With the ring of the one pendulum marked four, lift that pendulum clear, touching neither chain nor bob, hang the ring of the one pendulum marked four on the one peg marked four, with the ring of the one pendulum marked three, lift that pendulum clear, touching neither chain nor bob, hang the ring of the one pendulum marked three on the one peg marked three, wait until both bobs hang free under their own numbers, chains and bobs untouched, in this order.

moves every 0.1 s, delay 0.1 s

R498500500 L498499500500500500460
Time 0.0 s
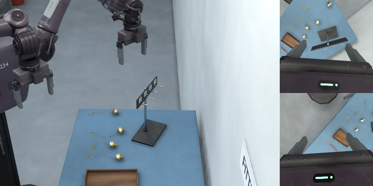C532 R413701558500600500572500570110e340635536 L493701633500600500572500569110e429635675

L496502499500503500460
L494507496500509500460e498499500
L490512493500515500500
R498499500 L487518491500521500460
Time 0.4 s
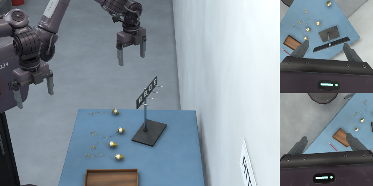C532 R413701558500600500572500570110e340635536 L491705631500600500580500559083e428635676

L484524488500528500460
L481530486499533500463
L480533485499536500500
L480533485500538499500
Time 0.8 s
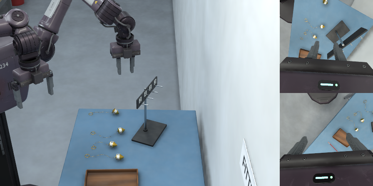C532 R413701558500600500572500570110e340635536 L484718625499600500599501515032e431639680

L480533484500538499500e516513505
L479534484499537500500e522519505
L480535485499537501500e519514500
L481534486500537500500
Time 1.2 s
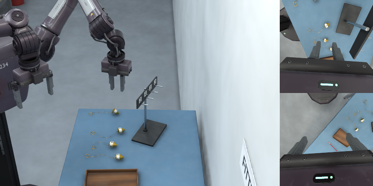C532 R413701558500600500572500570110e340635536 L476733618500600500591500458032e438645682

L480533485500537500500
L480533484499537500500e518509488
L480534485499537500500e521513488
L481534486499537500500e519509482
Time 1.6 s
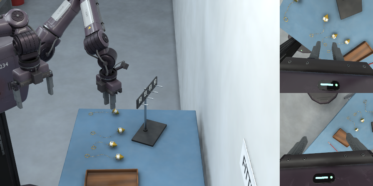C532 R412701558500600500572500569110e340635536 L468749611499600500553500415032e445648677

L481534485500538500500e517505475
L480534485500538499500e520511475
L480534485499537500500e522517476
L481534485499537500500e521518474
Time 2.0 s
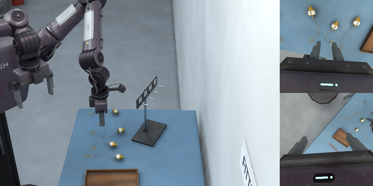C532 R412701558500600500572500570110e340635536 L461763605500600501505501400032e451650669

L482531487499534500500e518518473
L484526488499529500500e515517477
L488519491499522500500e510512480
L491514494500516500500e507509485
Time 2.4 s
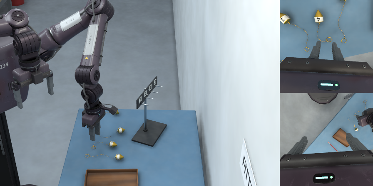C532 R413701558500600500572500570110e340635536 L453777599499600500455500411032e460659656

L494508496500510500500e506508492
hold
hold
hold
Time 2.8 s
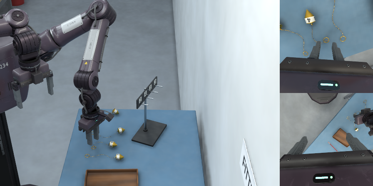C532 R413701558500600500572500570110e340635536 L452779598499600500447500415032e462661654

hold
hold
L498499500
L498498500
L498498500
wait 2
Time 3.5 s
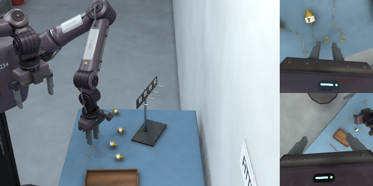C532 R412701558500600500572500570110e340635536 L452779598499600500447500415032e461661654

L500507500
L501514500500500499497
L501516500
L501515499
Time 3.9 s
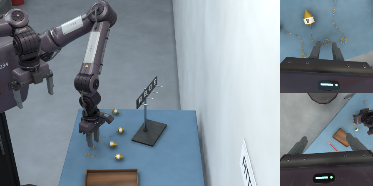C532 R413701558500600500572500570110e340635536 L453784598500600500447500415032e463663651

L500513499
L499510501
hold
L499503501499500500497
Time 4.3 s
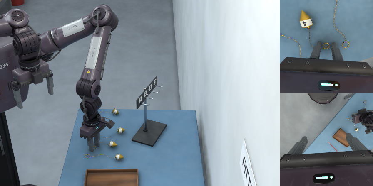C532 R412701558500600500572500570110e340635536 L453788598500600500447500415029e464665649

hold
L499503501500500500497
hold
L498503500500500500497
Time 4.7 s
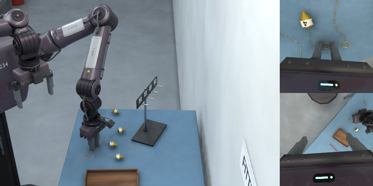C532 R412701558500600500572500570110e340635536 L453788598500600500447500415023e464665649

hold
L499503500500500500497
hold
hold
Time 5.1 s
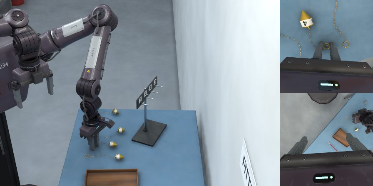C532 R412701558500600500572500570110e340635536 L453788598500600500447500415019e464665649

L499503500500500500496
L499503500500500500509
hold
hold
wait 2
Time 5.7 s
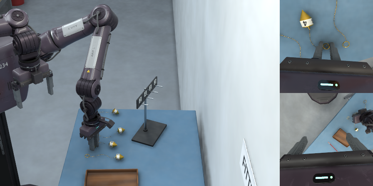C532 R412701558500600500572500570110e340635536 L453788598500600500447500415019e464665649

hold
L499503500500500500515
L499503500500500500507
hold
L498503498500500500497
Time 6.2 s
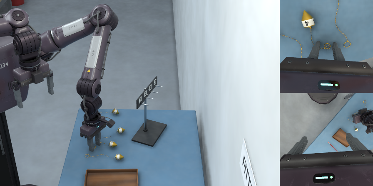C532 R413701558500600500572500570110e340635536 L453788598500600500447500415034e464665649

hold
hold
L498502499499500500497
L496500499
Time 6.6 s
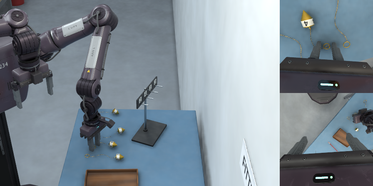C532 R412701558500600500572500569110e340635536 L453788598500600500447500415031e464665650

L496499500500500500497
L497501500
hold
L499501501500500500497
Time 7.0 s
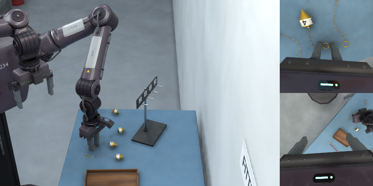C532 R412701558500600500572500569110e340635536 L453788598500600500447500415025e464665649

L499501501500500500497
hold
hold
hold
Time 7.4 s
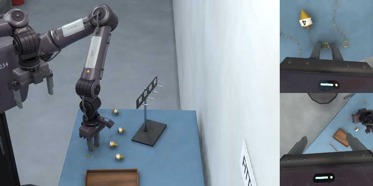C532 R412701558500600500572500570110e340635536 L453788598500600500447500415027e464665649

L499501500500500500497
hold
hold
hold
L499501501500500500496
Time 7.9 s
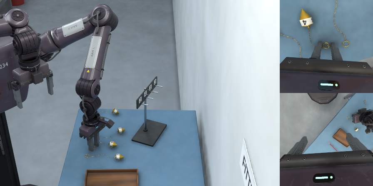C532 R412701558500600500572500570110e340635536 L452788598500600500447500415023e464665649

L499501501
L499501500500500500497
hold
hold
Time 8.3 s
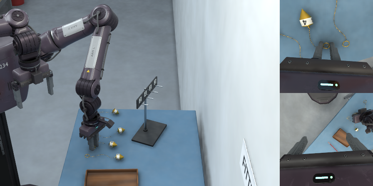C532 R412701558500600500572500570110e340635536 L452788598500600500447500415020e464665649

hold
hold
L499494500
L499487501500497500500
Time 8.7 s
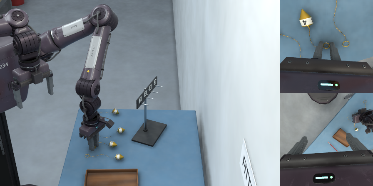C532 R413701558500600500572500570110e340635536 L453787598500600500447500415020e464664650

L498484504500482499500
L498486507500466499497
L497490508500458500496
L497495507500457500500
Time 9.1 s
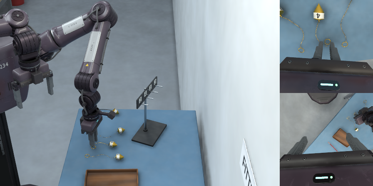C532 R412701558500600500572500570110e340635536 L452781600500600500488500401019e463664657

L497498506500457500500
L496499506501457500500
L495499505500457500497
L496499503500470500500
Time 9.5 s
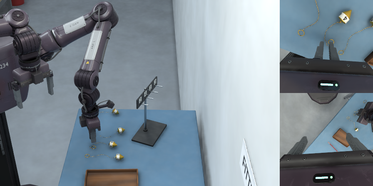C532 R413701558500600500572500570110e340635536 L451781603500600500551500414012e464667661

L498499501500488500497
hold
L499500500500500500497
hold
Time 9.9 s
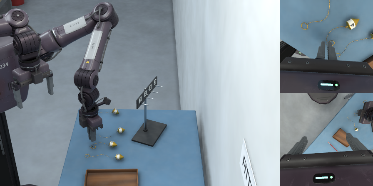C532 R412701558500600500572500570110e340635536 L451781603500600500560500420000e464667662

L499499500
L499499499500509500525
L500500496500524500500
L501502494500536500500
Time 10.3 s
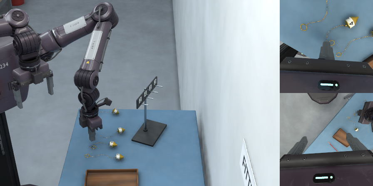C532 R413701558500600500572500570110e340635536 L451781602500600500546500411000e464666660

L502503494500542499500
L502505494499544500500
L502507494500545500500
L501507494500540500500
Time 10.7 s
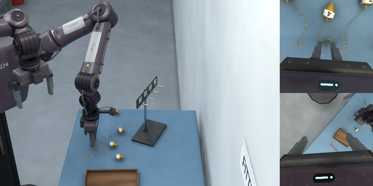C532 R412701558500600500572500570110e340635536 L452783600500600500490500401025e463664656

L500505495500531500500
L500503497499519500500
L500501499499508500500
hold
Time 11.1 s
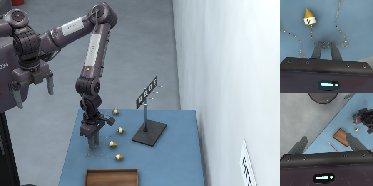C532 R412701558500600500572500570110e340635536 L453786598500600500451499413025e463663650

hold
hold
L498502500
L497505501501500499500
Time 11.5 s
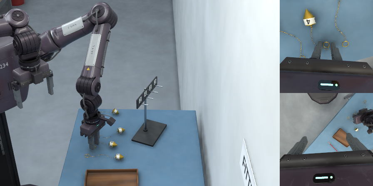C532 R412701558500600500572500570110e340635536 L453786598500600499451499413025e463663650

L498505501
L499503500
L499501500
L499501500500500500497
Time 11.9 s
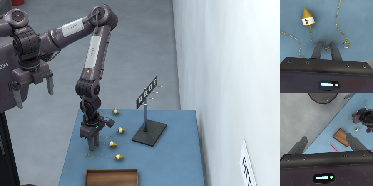C532 R412701558500600500572500570110e340635536 L453788598500600500451500413025e463664649

hold
hold
L499501501500500500497
hold
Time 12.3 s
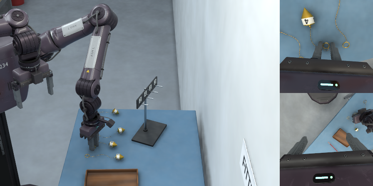C532 R412701558500600500572500570110e340635536 L453788598500600500451500413020e463664648

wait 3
L499497501501500500497
L499493501501497500496
L498493501500486499509
L496496503500474499500
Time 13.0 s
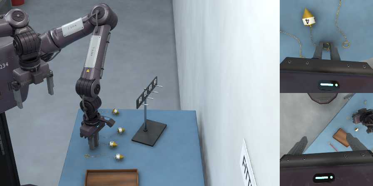C532 R413701558500600500572500570110e340635536 L453786598500600501455501410019e463663650

L496498503500465500500
L497499504500460500500
L496500503500458500500
L495500503500458500500
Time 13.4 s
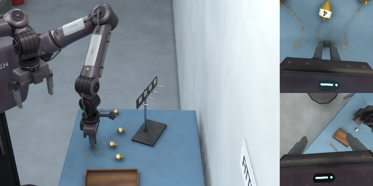C532 R412701558500600500572500570110e340635536 L452786600500600501509501400019e464666653

L495500503500461500500e504511506
L495501502500467500500
L497502501500478500500
L498503500500489500515
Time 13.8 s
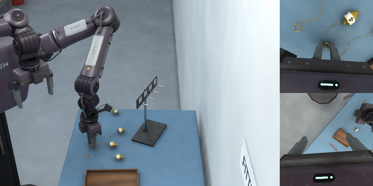C532 R412701558500600500572500570110e340635536 L450786600499600500556500417020e466669656

L498502500500496500509
hold
hold
L499499500
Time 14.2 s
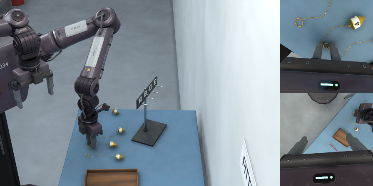C532 R412701558500600500572500570110e340635536 L450787601499600500564501423034e466670656

L499499500500500499497
hold
L499496500500504500500
L499494500500511500500
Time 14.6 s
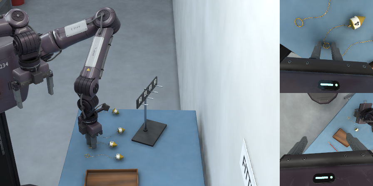C532 R413701558500600500572500570110e340635536 L450787601500600500563500423031e466670656

L499494500500528500497
L498496500500544500500
L498497500500552500500
L498498499500555500500
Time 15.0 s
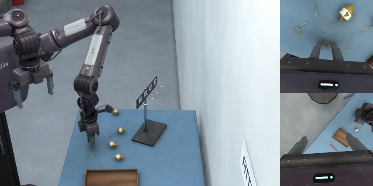C532 R412701558500600500572500570110e340635536 L450785601500600500518500402031e464666654

L498499499500556500500e496492491
L498499500500556500500
L498499500500556500500e501501499
L499499499500556500500
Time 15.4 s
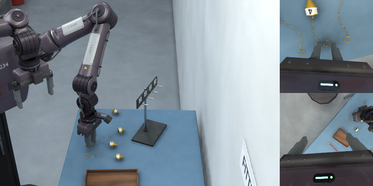C532 R412701558500600500572500570110e340635536 L449785600500600501438501422028e463663652

L499500500499555500500e500501499
L498500500499554500500e501504502
L498499500500550500500
L498500500500543500500
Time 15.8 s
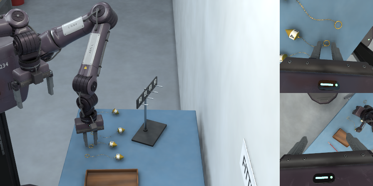C532 R413701558500600500572500570110e340635536 L449785600500600500400500493028e463663651

L498500499500525500500
L499499500500508500500
hold
hold
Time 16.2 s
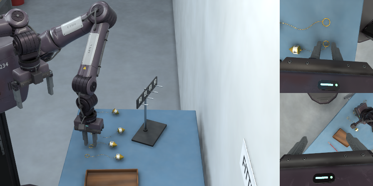C532 R412701558500600500572500570110e340635536 L449785600500600500403500525028e462662650

L499503500500500500500
L499507500500501500500
L499506500
L499504500
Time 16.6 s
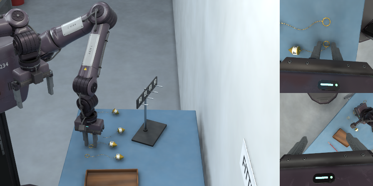C532 R412701558500600500572500570110e340635536 L449787600500600500403500525028e463663649

hold
L499501501500500500497
hold
hold
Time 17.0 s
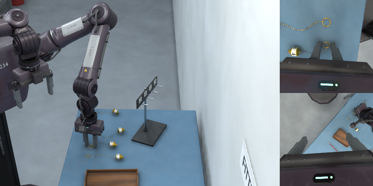C532 R412701558500600500572500570110e340635536 L449788600500600500403500525027e463663649

L498501500500500500497
hold
L499501500500500500497
hold
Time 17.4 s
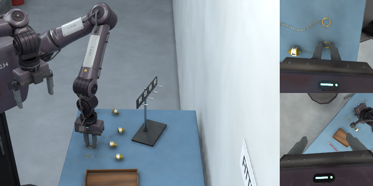C532 R413701558500600500572500570110e340635536 L449788600500600500403500525020e463663649

hold
hold
hold
L499498500500500500490
L500494500500500500490
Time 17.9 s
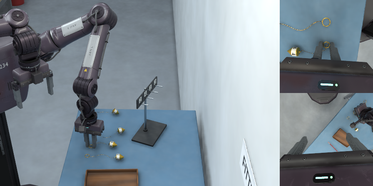C532 R412701558500600500572500570110e340635536 L449788600500600500403500526019e463663649

L504488500500500499491e498497508
L509483500
L516478501500498500500
L523474500500496500500
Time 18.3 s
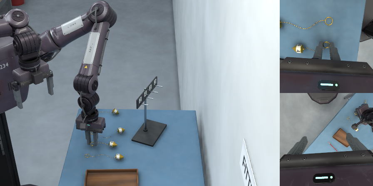C532 R413701558500600500572500570110e340635536 L452783600501600500403501526019e462661653

L525469500500494500500
L525464500501492500500
L524461499501490500500
L523459500501488500500
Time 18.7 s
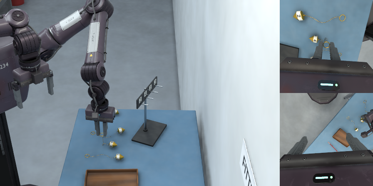C532 R413701558500600500572500570110e340635536 L464768600500600500401500515019e456655663

L519457500500486500500
L514457500500484499500
L510460498501484499500
L510463495501484500500
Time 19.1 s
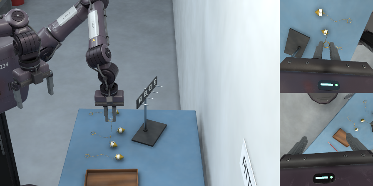C532 R413701558500600500572500570110e340635536 L472749600501600500400500492019e451650667

L513469491500483500500
L518474488500483500500
L524480486500484500500
L529485483500484500500e505498473
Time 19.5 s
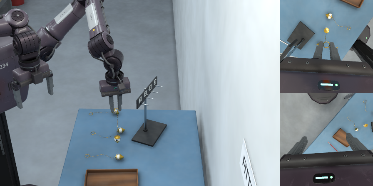C532 R412701558500600500572500570110e340635536 L480736596500600500405500467019e450646662

L533492481500484499500e509504468
L536497481500484499500e513511467
L536499487500483499500e513513471
L533499495500483499500
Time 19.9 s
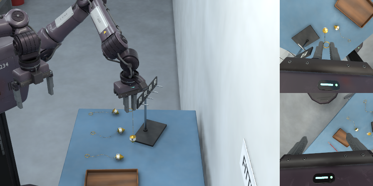C532 R413701558500600500572500570110e340635536 L494734589500600500415500448019e453648652

L529499505500484499500
L526498513500484499500
L522498522500483499500
L519499529500483500500
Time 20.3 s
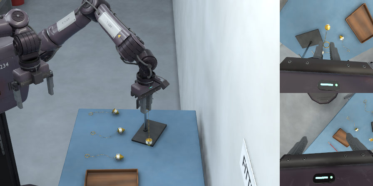C532 R413701558500600500572500570110e340635536 L508734590500600501431500428019e456652646

L516499533500485500500
L512499533500488500500
L508498529500490499500
L505498524500491499500
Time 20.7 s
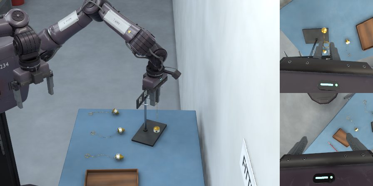C532 R413701558500600500572500570110e340635536 L516734606500600500451500413019e457654654

L504499518501493500500
L503499512501496500500
L501499506500498500500
hold
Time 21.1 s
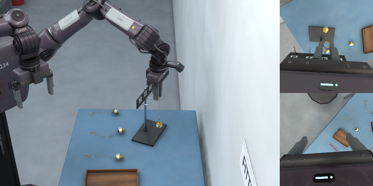C532 R412701558500600500572500570110e340635535 L518734612500600501459501409019e457654657

hold
hold
hold
hold
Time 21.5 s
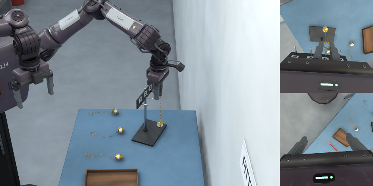C532 R413701558500600500572500570110e340635535 L518734613500600500459500409019e457654657

hold
hold
hold
hold
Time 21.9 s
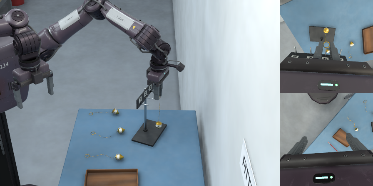C532 R413701558500600500572500570110e340635536 L518734613500600500459500409019e457654657

hold
hold
hold
hold
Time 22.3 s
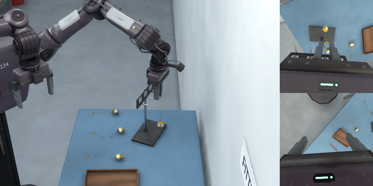C532 R413701558500600500572500570110e340635536 L518734613500600500459500409019e457654657

hold
hold
hold
hold
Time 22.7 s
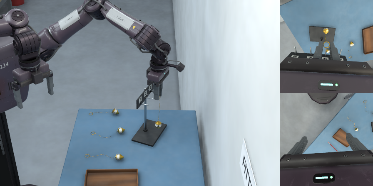C532 R413701558500600500572500570110e340635536 L518734613500600500459500409019e457654657

hold
hold
hold
hold
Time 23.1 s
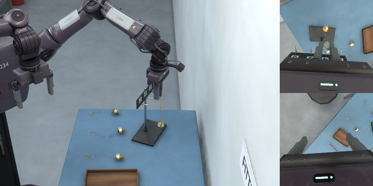C532 R413701558500600500572500570110e340635536 L518734613500600500459500409019e457654657

hold
hold
hold
hold
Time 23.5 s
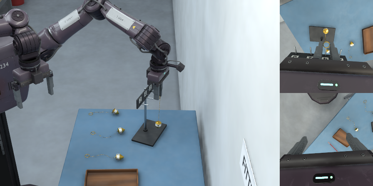C532 R413701558500600500572500570110e340635536 L518734613500600500459500409019e457654657

hold
hold
hold
hold
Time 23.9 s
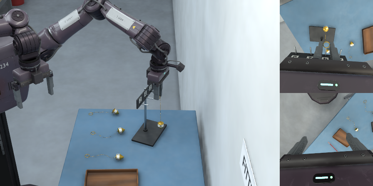C532 R413701558500600500572500570110e340635536 L518734613500600500459500409019e457654657

hold
hold
hold
hold
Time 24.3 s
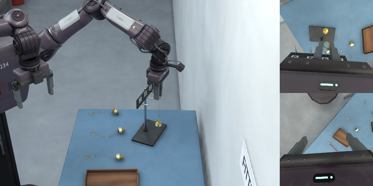C532 R413701558500600500572500570110e340635536 L518734613500600500459500409019e457654657

hold
hold
hold
hold
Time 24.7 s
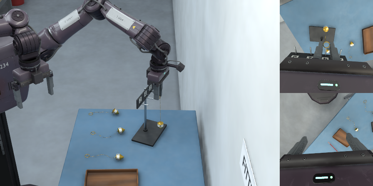C532 R413701558500600500572500570110e340635536 L518734613500600500459500409019e457654657

hold
hold
hold
hold
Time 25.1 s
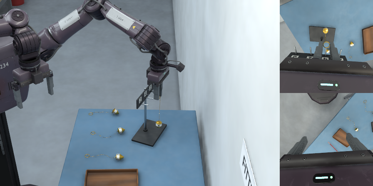C532 R413701558500600500572500570110e340635536 L518734613500600500459500409019e457654657

hold
hold
hold
hold
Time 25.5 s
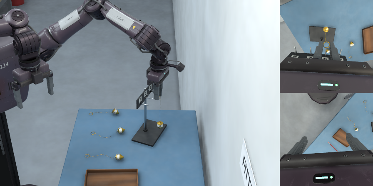C532 R413701558500600500572500570110e340635536 L518734613500600500459500409019e457654657

hold
hold
hold
hold
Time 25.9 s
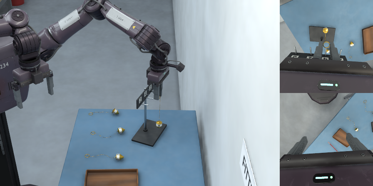C532 R413701558500600500572500570110e340635536 L518734613500600500459500409019e457654657

hold
hold
hold
hold
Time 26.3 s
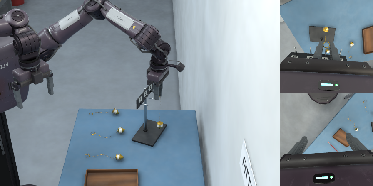C532 R413701558500600500572500570110e340635536 L518734613500600500459500409019e457654657

hold
hold
hold
hold
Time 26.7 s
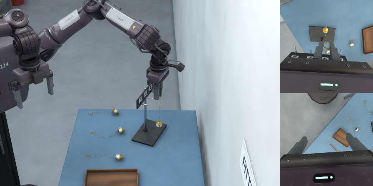C532 R413701558500600500572500570110e340635536 L518734613500600500459500409019e457654657

hold
hold
hold
hold
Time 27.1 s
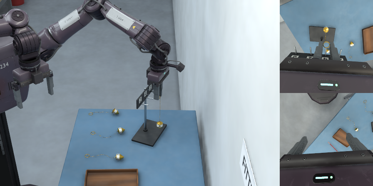C532 R413701558500600500572500570110e340635536 L518734613500600500459500409019e457654657

hold
hold
hold
hold
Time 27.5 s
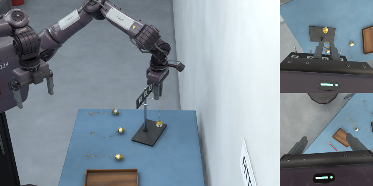C532 R413701558500600500572500570110e340635536 L518734613500600500459500409019e457654657

hold
hold
hold
hold
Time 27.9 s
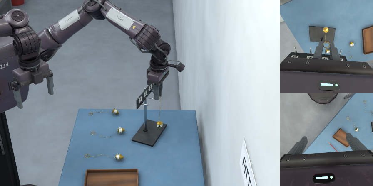C532 R413701558500600500572500570110e340635536 L518734613500600500459500409019e457654657

hold
hold
hold
hold
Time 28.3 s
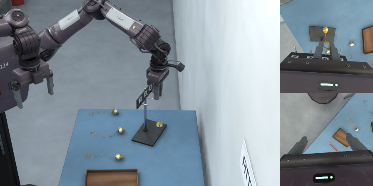C532 R413701558500600500572500570110e340635536 L518734613500600500459500409019e457654657

hold
hold
hold
hold
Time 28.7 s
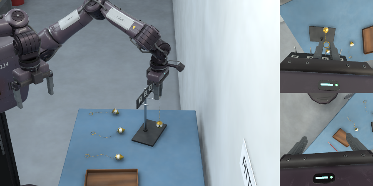C532 R413701558500600500572500570110e340635536 L518734613500600500459500409019e457654657

hold
L495501502500499499508
L492503503
L491503503
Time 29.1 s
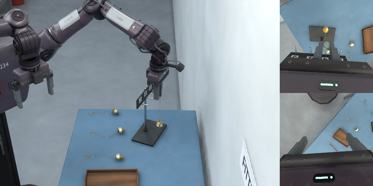C532 R413701558500600500572500570110e340635536 L517735613500600500460500408019e457655660

L491503503e498498504
L492503503e497496502
L493503503e497497501
L494503502
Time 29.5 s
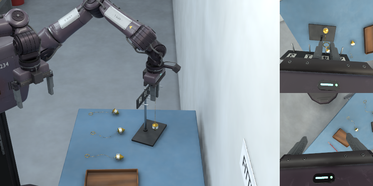C532 R413701558500600500572500570110e340635535 L514737614500600500460500408019e456653662

L494502502
L494502502
L494502502
L494501502
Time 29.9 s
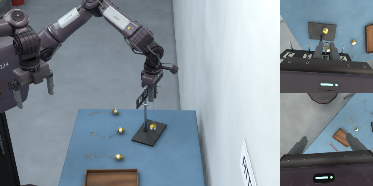C532 R413701558500600500572500570110e340635536 L512738615500600500460500408019e455654664

L494500502
L494500502
L495500502
L496500502
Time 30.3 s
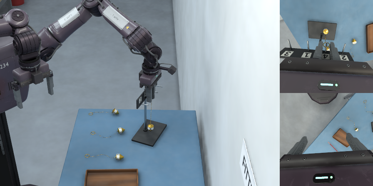C532 R412701558500600500572500570110e340635536 L511739616500600500460500408019e455654666

hold
hold
hold
hold
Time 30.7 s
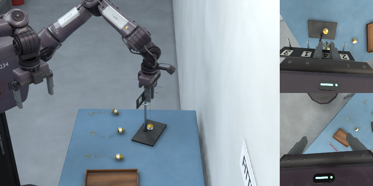C532 R412701558500600500572500570110e340635536 L510739616500600500460500408019e455654666

hold
hold
hold
hold
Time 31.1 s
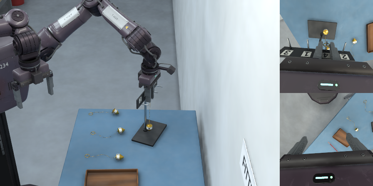C532 R412701558500600500572500570110e340635536 L510739616500600500460500408019e455654666

hold
hold
hold
hold
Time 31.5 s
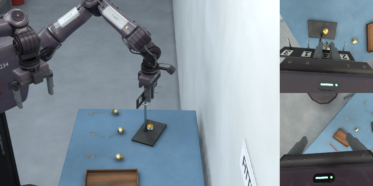C532 R412701558500600500572500570110e340635536 L510739616500600500460500408019e455654666

hold
hold
hold
hold
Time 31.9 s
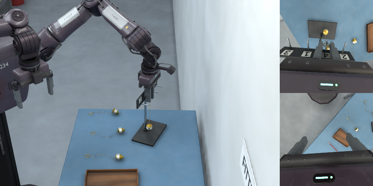C532 R412701558500600500572500570110e340635536 L510739616500600500460500408019e455654666

hold
hold
hold
hold
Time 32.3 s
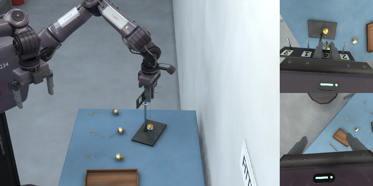C532 R412701558500600500572500570110e340635536 L510739616500600500460500408019e455654666

hold
hold
hold
hold
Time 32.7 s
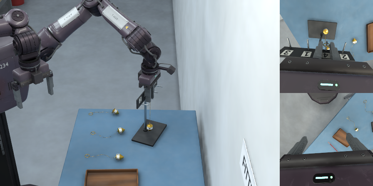C532 R412701558500600500572500570110e340635536 L510739616500600500460500408019e455654666

hold
hold
hold
hold
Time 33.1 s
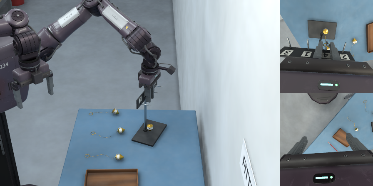C532 R412701558500600500572500570110e340635536 L510739616500600500460500408019e455654666

L499499500500500500509
L499499500500500500515
L499500500500500500513
hold
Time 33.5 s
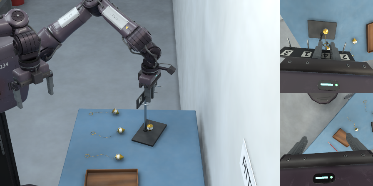C532 R413701558500600500572500570110e340635536 L510739616500600500460500408034e455654666

hold
L498498500
hold
hold
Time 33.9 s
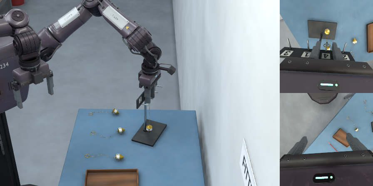C532 R413701558500600500572500570110e340635536 L510739616500600500460500408032e455654666

hold
hold
hold
hold
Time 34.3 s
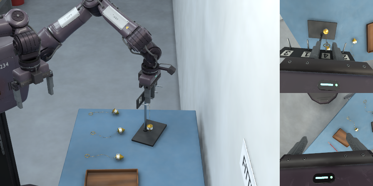C532 R413701558500600500572500570110e340635536 L510739616500600500460500408032e455654666

hold
hold
hold
hold
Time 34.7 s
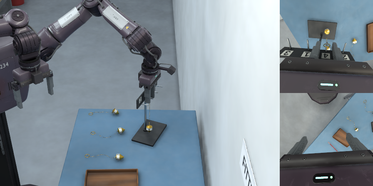C532 R413701558500600500572500570110e340635536 L510739616500600500460500408032e455654666

hold
hold
hold
hold
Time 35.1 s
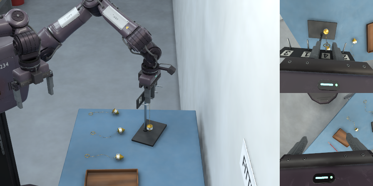C532 R413701558500600500572500570110e340635536 L510739616500600500460500408032e455654666

hold
hold
hold
hold
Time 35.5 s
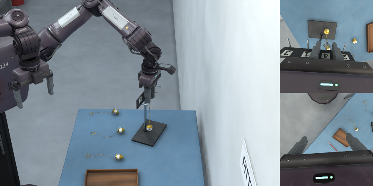C532 R413701558500600500572500570110e340635536 L510739616500600500460500408032e455654666

R498498500 L498497500
R498493500e502494501 L498492500e501494499
R498486500e503486501 L498485500e501487499
R498479501e503481501 L498479501e501481498
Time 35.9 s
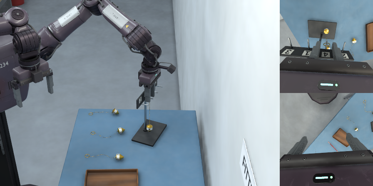C532 R413698558500600500572500570110e340632536 L510736616500600500460500408032e455651666

R498474501e502478504 L498474501e500478497
R498475500e502478504 L498474500e500478496
R498478500e503480502 L498477500e500479496
R499480500e503481501 L499480500e501480497
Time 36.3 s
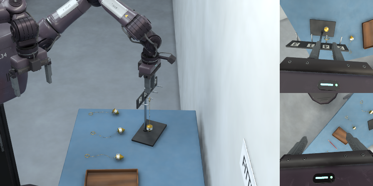C532 R412687558500600500572500569110e339622537 L510725616500600500460500408032e454641666

R499480500e503480501 L499479500e501480497
R498480500e503480500 L498479500e501480498
R498480500e502480500 L498479500e501480498
R498480500e502480500 L498480500e501480498
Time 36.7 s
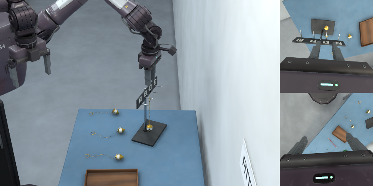C532 R413678558500600500572500570110e340613537 L510716616500600500460500408032e455632666

R498483500e503482498 L498483500e502482498
R498490500e503488497 L498489501e503488498
Le502496498
L499499500
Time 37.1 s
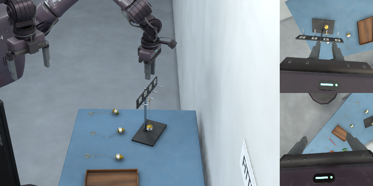C532 R413674558500600500572500570110e340607535 L510712616500600500460500408032e455627666

hold
hold
hold
L492504504500503499500
L486510508500507499500
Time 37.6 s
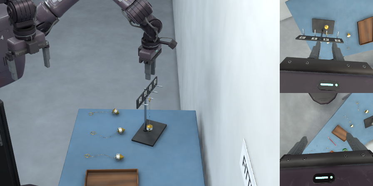C532 R413674558500600500572500570110e340608536 L510712616500600500459500409032e455627668

L479516513500511500500
L474521516500514500500
L467528520500518500500
L462533524500521500500
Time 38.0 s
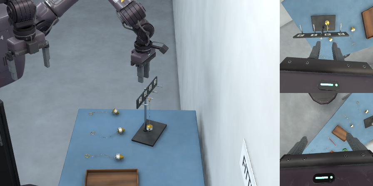C532 R413674558500600500572500570110e340608536 L502719621501600500446501416032e454630676

L460535525500523500500
L459535524500523501500
L459535524500522501500e487511524
L460535524500523500500e485498516
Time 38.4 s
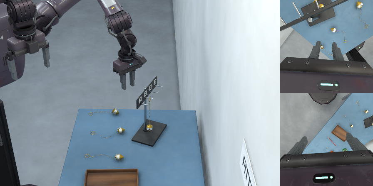C532 R413674558500600500572500570110e340608536 L483737632500600500418500442032e448641694

L459535525500523500500e486491510
L459535526500522500500
L460535526500522500500
L460536525500523500500
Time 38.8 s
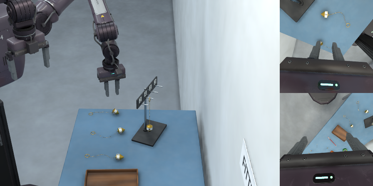C532 R412674558500600500572500569110e340608535 L466753643500600500403500474032e442636697

L461537524500523500500
L463537523500522500500
L468532520500519500500
L473526516500516500500
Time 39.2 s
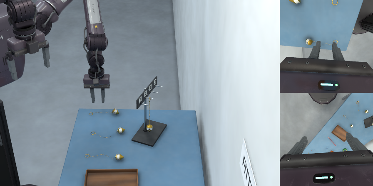C532 R413674558500600500572500570110e340608536 L451768652500600500400500504032e444638696

L480520512500512500500
L486515508500508500500
L492508504500504500500
hold
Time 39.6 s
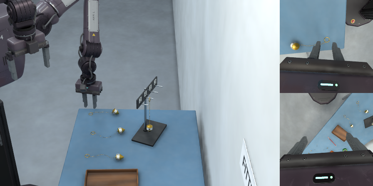C532 R413674558500600500572500570110e340608535 L442778658500600500403500524032e448643696

hold
L500509499500500500497
L500519499500501500496
L500519500
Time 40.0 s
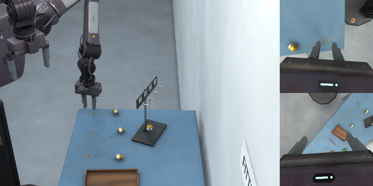C532 R412674558500600500572500570110e340608535 L442781657500600500403500524032e449648697

L500514500
L499509500
L498506500
hold
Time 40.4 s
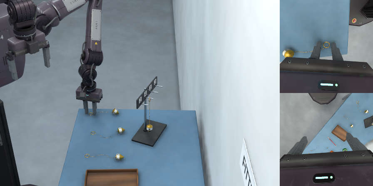C532 R413674558500600500572500570110e340608535 L442787657500600500403500525028e450654697

L499501500
hold
L499501500500500500497
L499501500500500500496
hold
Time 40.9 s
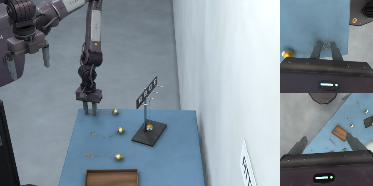C532 R413674558500600500572500570110e340608536 L442788657500600500403500525028e450654697

hold
hold
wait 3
L499501500500500500497
hold
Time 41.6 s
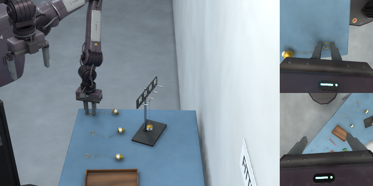C532 R413674558500600500572500570110e340608536 L442788657500600500403500525021e450654697

L499501500500500500497
hold
hold
hold
hold
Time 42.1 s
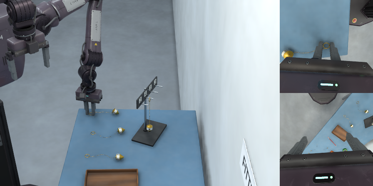C532 R412674558500600500572500570110e340608536 L442788657500600500403500525020e450654697

hold
L499497500
L500493500500497500500
L502494499500481500500
L503497498500464500500
L504498499500454500500
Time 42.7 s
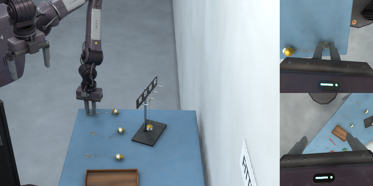C532 R413674558500600500572500570110e340608535 L443786657500600500400500505020e450652697

L505499500500451500500
L505499501500450500500
L505499503500448499500
L504499505501448499500
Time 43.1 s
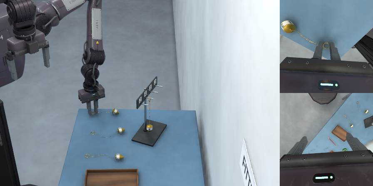C532 R413674558500600500572500570110e340608535 L446786657500600500418499443020e449652698

L503499505500448500500
L502500506500449500500
L501501506500452500500
L499503504500465500500
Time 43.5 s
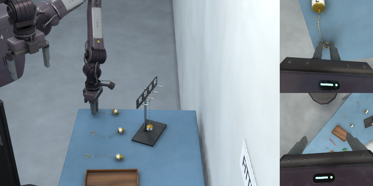C532 R413674558500600500572500570110e340608535 L448786660500600500492500400020e448651699

L499503502500480499508
L499501501500492500500
L499500500500498500500
hold
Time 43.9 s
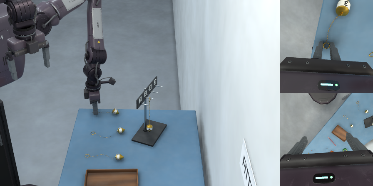C532 R413674558500600500572500570110e340608535 L448787660500600500519500402020e448652699

hold
hold
hold
L498497500500497500500
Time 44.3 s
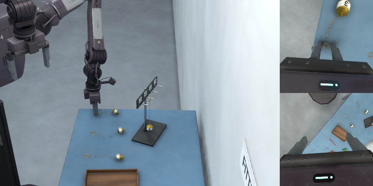C532 R413674558500600500572500570110e340608535 L448787660500600500519500402028e448652699

L498495500500493500500
L497495500500485500500
L497496500500479500500
L498498500500485500500
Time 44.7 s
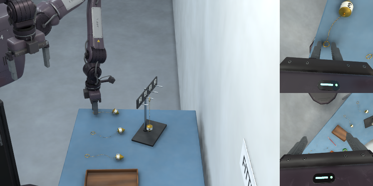C532 R413674558500600500572500570110e340608535 L447786660500600500531500405028e448651699

hold
hold
hold
L499503501500508499500
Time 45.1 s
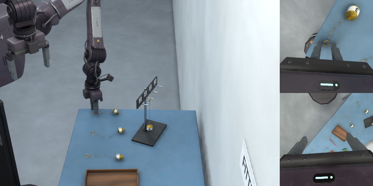C532 R413674558500600500572500570110e340608535 L447786660500600500543500410028e447651699

L499506501500514499500
L499505501501510500500
L499503500
hold
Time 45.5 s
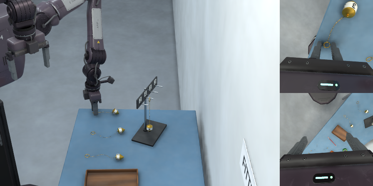C532 R413674558500600500572500570110e340607535 L447788661500600501531500405027e448653699

L498501500500500500497
hold
hold
hold
L498501500500500500496
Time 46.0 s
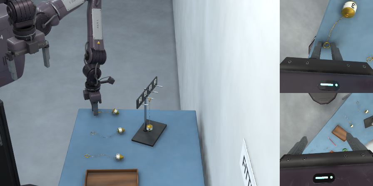C532 R413674558500600500572500570110e340608535 L447788660500600500531500405024e448653699

hold
L499501501500500500497
hold
L499501501500500500497
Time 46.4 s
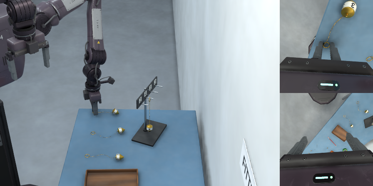C532 R412674558500600500572500570110e340608536 L447788660500600500530500405019e448653699

hold
hold
L499501500500500499496
L499501500500500500509
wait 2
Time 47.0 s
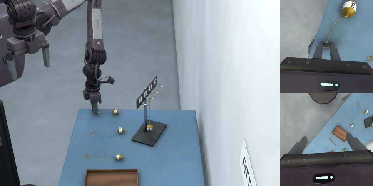C532 R413674558500600500572500570110e340608536 L447788660500600500530500405019e448653699

hold
hold
hold
L499501500500499500490
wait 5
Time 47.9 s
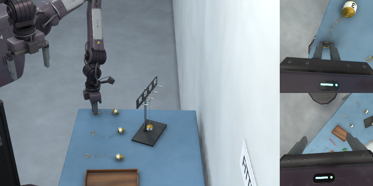C532 R413674558500600500572500570110e340608536 L447788660500600500531500405019e448653699

hold
L499498501
L500494500
L504488499
L510483499
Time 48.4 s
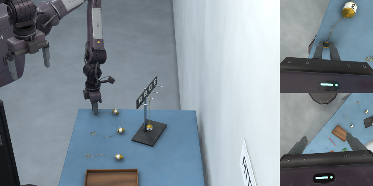C532 R413674558500600500572500570110e340608536 L448786660500600500531500405019e448650699

L518478499500498499500e491486503
L523474499500495500500
L525469498500491500500
L526465499501488500500
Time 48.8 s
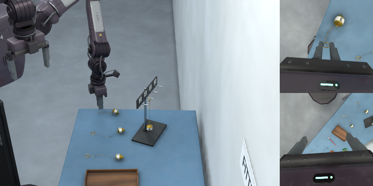C532 R412674558500600500572500569110e340607535 L457776660500600500536500407019e443642700

L526461498500486500500
L525459498500483500500
L520458499500480500500
L515458499500477500500
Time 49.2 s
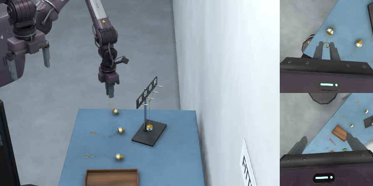C532 R413674558500600500572500570110e340608535 L468759659500600500557500418019e435634701

L512461500500476500500
L512465501500476500500
L517470501500476500500
L522475501500476500500
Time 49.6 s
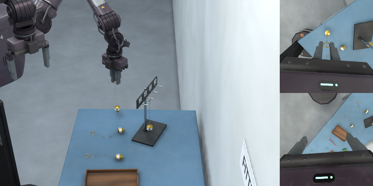C532 R412674558500600500572500570110e340607535 L475742660500600500583500444019e429630702

L530481501500476500500
L536486502500476500500
L542493502500476500500
L548497502501477500500
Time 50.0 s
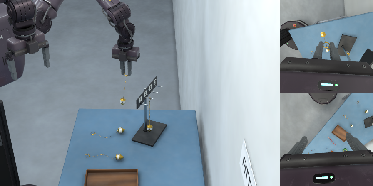C532 R413674558500600500572500570110e340608535 L487735660500600500597500474019e433632702

L550499502501477500500
L548499502500477499500
L540499500500479499500
L533499497500482499500e524512477
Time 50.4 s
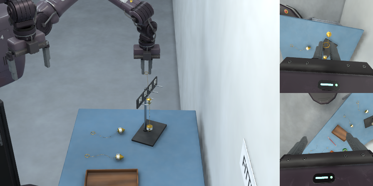C532 R413674558500600500572500570110e340607535 L512735662499600500599501514019e450645694

L530498495501483499500e521497469
L531498491500482499500e521489460
L533498487500482499500e520489454
L530499483500481499500e520498455
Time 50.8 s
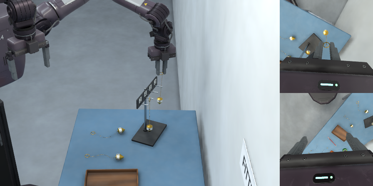C532 R412674558500600500572500570110e340608535 L524735660499600500592501538019e457643684

L525499478500478499500
L515499475500476499500
L504499472500476499500
L495498473500478500500
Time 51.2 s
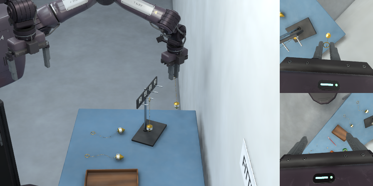C532 R413674558500600500572500569110e340608535 L536735650499600501575500566019e464644667

L490498476500480500500
L486498481499483500500
L482499486499487500500
L482499490500490500500
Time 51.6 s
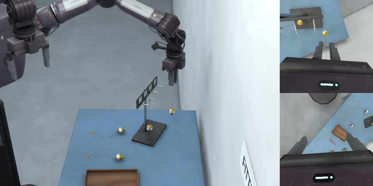C532 R412674558500600500572500570110e340608535 L534735639499600500551500586019e465644665

L484498493500492500500
L489498496500495500500
L494498498
hold
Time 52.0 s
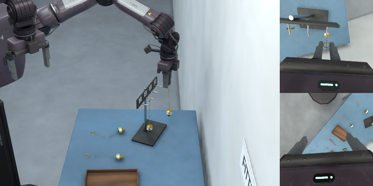C532 R413674558500600500572500570110e340608536 L528735636499600500540500592019e463644670

hold
L498499501
hold
hold
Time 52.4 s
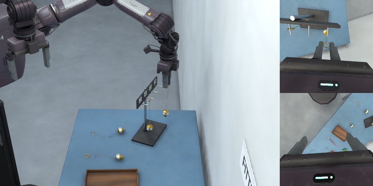C532 R413674558500600500572500570110e340608535 L528735636499600500540500592019e463644670

L497499502
hold
hold
hold
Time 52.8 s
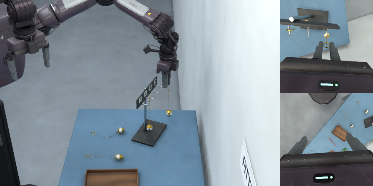C532 R413674558500600500572500570110e340608535 L527735636499600500540500592019e463644670

hold
hold
hold
hold
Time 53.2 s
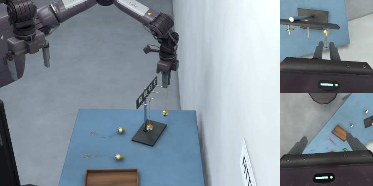C532 R413674558500600500572500570110e340608535 L527735636499600500540500592019e463644670

hold
hold
hold
hold
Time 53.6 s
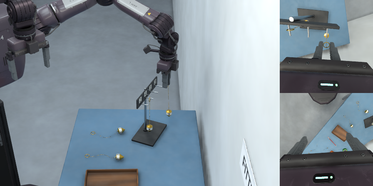C532 R413674558500600500572500570110e340608535 L527735636499600500540500592019e463644670

hold
hold
hold
hold
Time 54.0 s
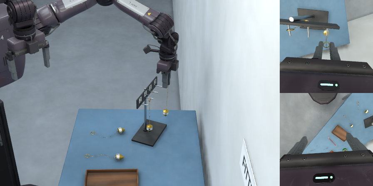C532 R413674558500600500572500570110e340608535 L527735636499600500540500592019e463644670

hold
hold
hold
hold
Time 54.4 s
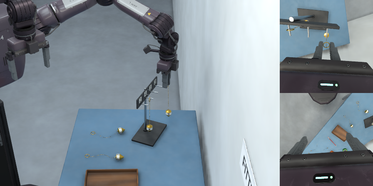C532 R413674558500600500572500570110e340608535 L527735636499600500540500592019e463644670

hold
hold
hold
hold
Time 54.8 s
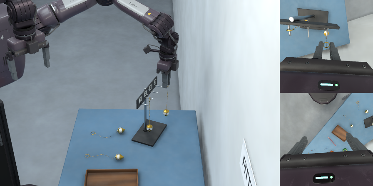C532 R413674558500600500572500570110e340608535 L527735636499600500540500592019e463644670

hold
hold
hold
hold
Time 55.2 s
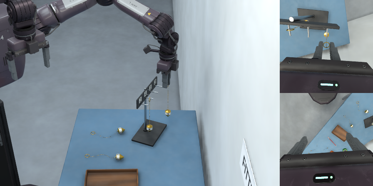C532 R413674558500600500572500570110e340608535 L527735636499600500540500592019e463644670

hold
hold
hold
hold
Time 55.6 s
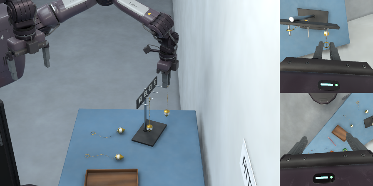C532 R413674558500600500572500570110e340608535 L527735636499600500540500592019e463644670

hold
hold
hold
hold
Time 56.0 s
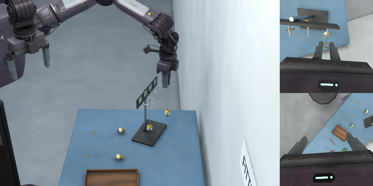C532 R413674558500600500572500570110e340608535 L527735636499600500540500592019e463644670

hold
hold
hold
hold
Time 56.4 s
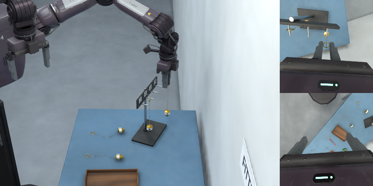C532 R413674558500600500572500570110e340608535 L527735636499600500540500592019e463644670

hold
hold
hold
hold
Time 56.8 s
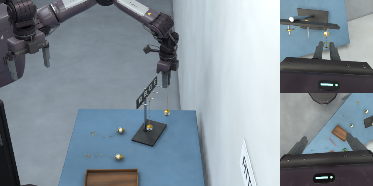C532 R413674558500600500572500570110e340608535 L527735636499600500540500592019e463644670

hold
hold
hold
hold
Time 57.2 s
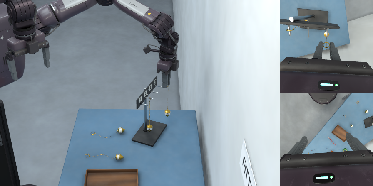C532 R413674558500600500572500570110e340608535 L527735636499600500540500592019e463644670

hold
hold
hold
hold
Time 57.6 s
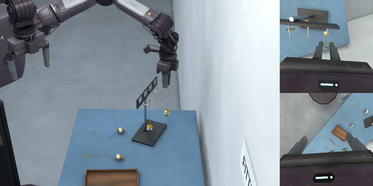C532 R413674558500600500572500570110e340608535 L527735636499600500540500592019e463644670

L495499501500500499508
L492500502
L491500502
L492500503
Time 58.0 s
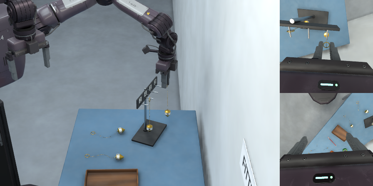C532 R413674558500600500572500570110e340608535 L526735636500600500540500591019e463645672

L492502503
L493503502
L494503502
L494502502
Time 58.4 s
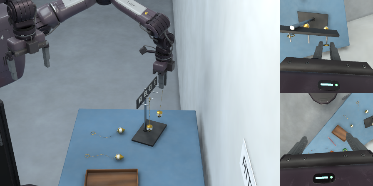C532 R413674558500600500572500570110e340608535 L523737638500600500540500591019e462646676

L494502502
L494502502
L494501502
L494500502
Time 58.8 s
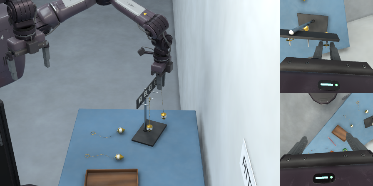C532 R413674558500600500572500570110e340608535 L521739638500600500540500591019e461647678

L494500502
L494500502
L496499502
hold
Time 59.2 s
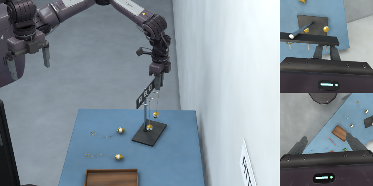C532 R413674558500600500572500570110e340608535 L520739639500600500540500592019e461648680

hold
hold
hold
L498498500
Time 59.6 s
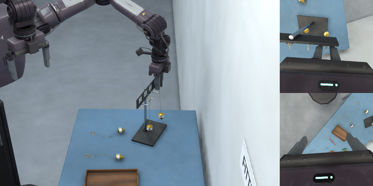C532 R413674558500600500572500570110e340608535 L520739639500600500540500591019e461648680

hold
L498497499
hold
hold
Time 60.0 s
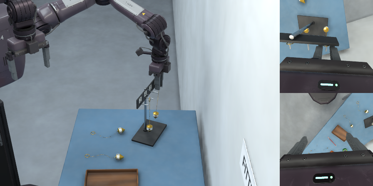C532 R413674558500600500572500570110e340608535 L520739639500600500540500591019e461648680

L498499501
hold
hold
hold
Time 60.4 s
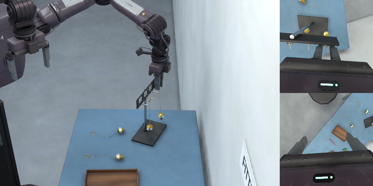C532 R413674558500600500572500570110e340608535 L520739639500600500540500591019e461648680

hold
hold
hold
hold
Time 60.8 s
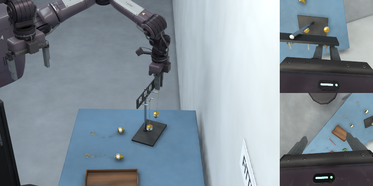C532 R413674558500600500572500570110e340608535 L520739639500600500540500592019e461648680

hold
hold
hold
hold
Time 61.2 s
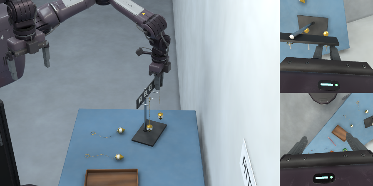C532 R413674558500600500572500570110e340608535 L520739639500600500540500591019e461648680

hold
hold
hold
hold
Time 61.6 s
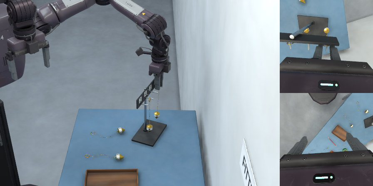C532 R413674558500600500572500570110e340608535 L520739639500600500540500591019e461648680

hold
hold
hold
hold
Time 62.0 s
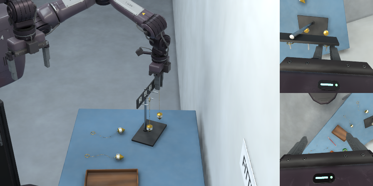C532 R413674558500600500572500570110e340608535 L520739639500600500540500591019e461648680

hold
hold
hold
hold
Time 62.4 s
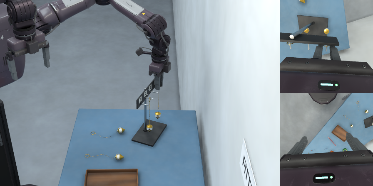C532 R413674558500600500572500570110e340608535 L520739639500600500540500591019e461648680

hold
hold
hold
hold
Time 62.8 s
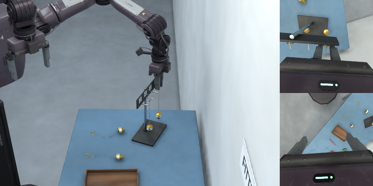C532 R413674558500600500572500570110e340608535 L520739639500600500540500591019e461648680

hold
L498498500500500499509
L498499500500500499515
L498499501500500500513
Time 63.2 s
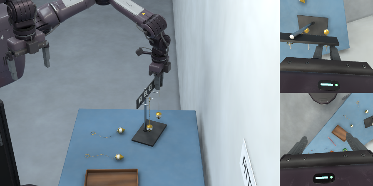C532 R413674558500600500572500570110e340608535 L520739639500600500540500591019e460648680

hold
hold
hold
hold
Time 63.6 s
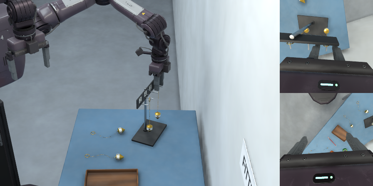C532 R413674558500600500572500570110e340608535 L520739639500600500540500591034e460648680

hold
hold
hold
hold
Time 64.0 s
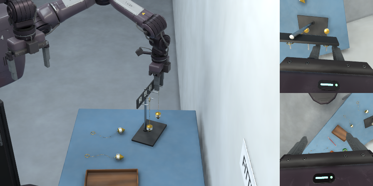C532 R413674558500600500572500570110e340608535 L520739639500600500540500591032e460648680

hold
hold
hold
hold
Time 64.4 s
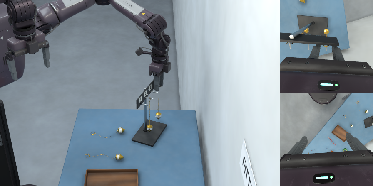C532 R413674558500600500572500570110e340608535 L520739639500600500540500591032e460648680

hold
hold
hold
hold
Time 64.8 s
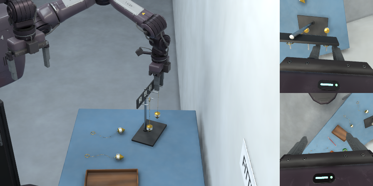C532 R413674558500600500572500570110e340608535 L520739639500600500540500591032e460648680

hold
hold
hold
hold
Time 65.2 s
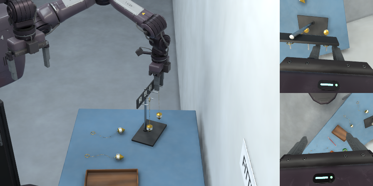C532 R413674558500600500572500570110e340608535 L520739639500600500540500591032e460648680

hold
hold
hold
hold
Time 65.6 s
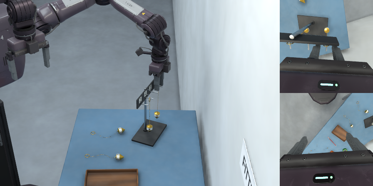C532 R413674558500600500572500570110e340608535 L520739639500600500540500591032e460648680

hold
hold
hold
hold
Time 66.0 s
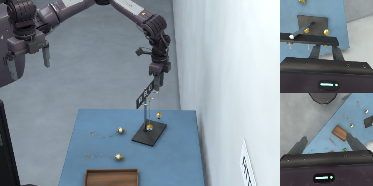C532 R413674558500600500572500570110e340608535 L520739639500600500540500591032e460648680

hold
hold
hold
hold
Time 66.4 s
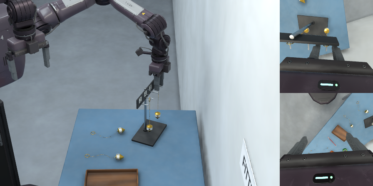C532 R413674558500600500572500570110e340608535 L520739639500600500540500591032e460648680

hold
hold
hold
L498488500
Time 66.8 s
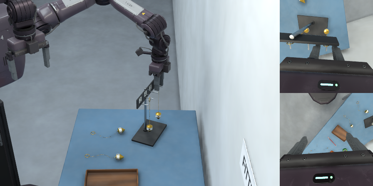C532 R413674558500600500572500570110e340608535 L520739639500600500540500591032e460648680

L498475500e496482494
L500460499e493469488
L502451498e491463481
L503456497e491466478
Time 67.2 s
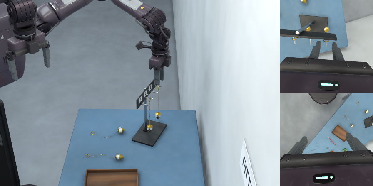C532 R413674558500600500572500570110e340608535 L521726639501600500540500591032e457636676

L503468498e493476480
L502483499
hold
hold
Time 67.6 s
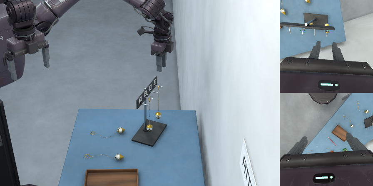C532 R412674558500600500572500570110e340608536 L522715638500600500540500591032e455630672

hold
hold
hold
hold
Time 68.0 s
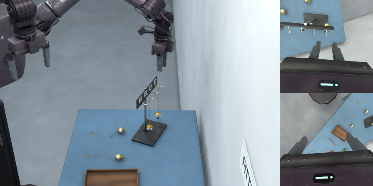C532 R413674558500600500572500570110e340608536 L522715638500600500540500591032e455630672

hold
hold
L498499501
hold
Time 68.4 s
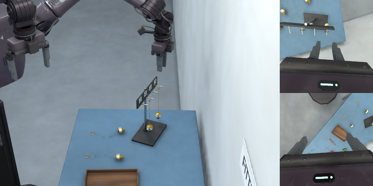C532 R413674558500600500572500570110e340608536 L522715638500600500540500591032e455630672

hold
hold
hold
hold
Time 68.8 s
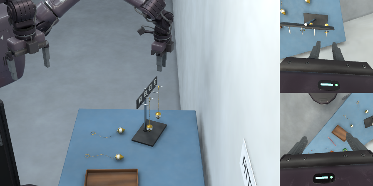C532 R413674558500600500572500570110e340608536 L522715638500600500540500591032e455630672

hold
hold
hold
hold
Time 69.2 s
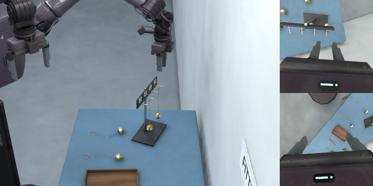C532 R413674558500600500572500570110e340608536 L522715638500600500540500591032e455630672

hold
hold
hold
hold
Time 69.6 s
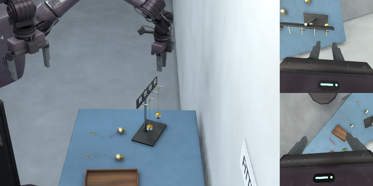C532 R413674558500600500572500570110e340608536 L522715638500600500540500591032e455630672

hold
hold
hold
hold
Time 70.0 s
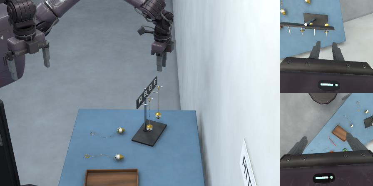C532 R413674558500600500572500570110e340608536 L522715638500600500540500591032e455630672

hold
hold
hold
hold
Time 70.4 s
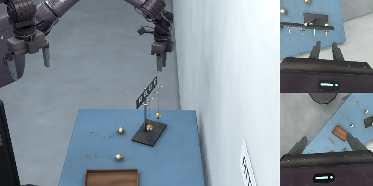C532 R413674558500600500572500570110e340608536 L522715638500600500540500591032e455630672

hold
hold
hold
hold
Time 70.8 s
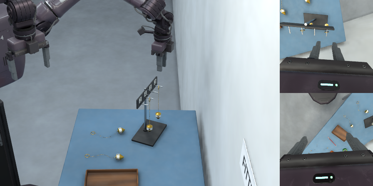C532 R413674558500600500572500570110e340608536 L522715638500600500540500591032e455630672

hold
hold
hold
hold
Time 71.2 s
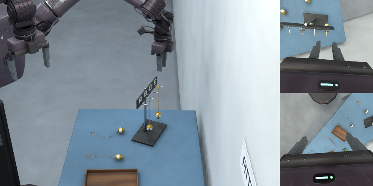C532 R413674558500600500572500570110e340608536 L522715638500600500540500591032e455630672

hold
hold
hold
hold
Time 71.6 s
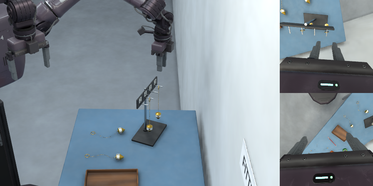C532 R413674558500600500572500570110e340608536 L522715638500600500540500591032e455630672

done
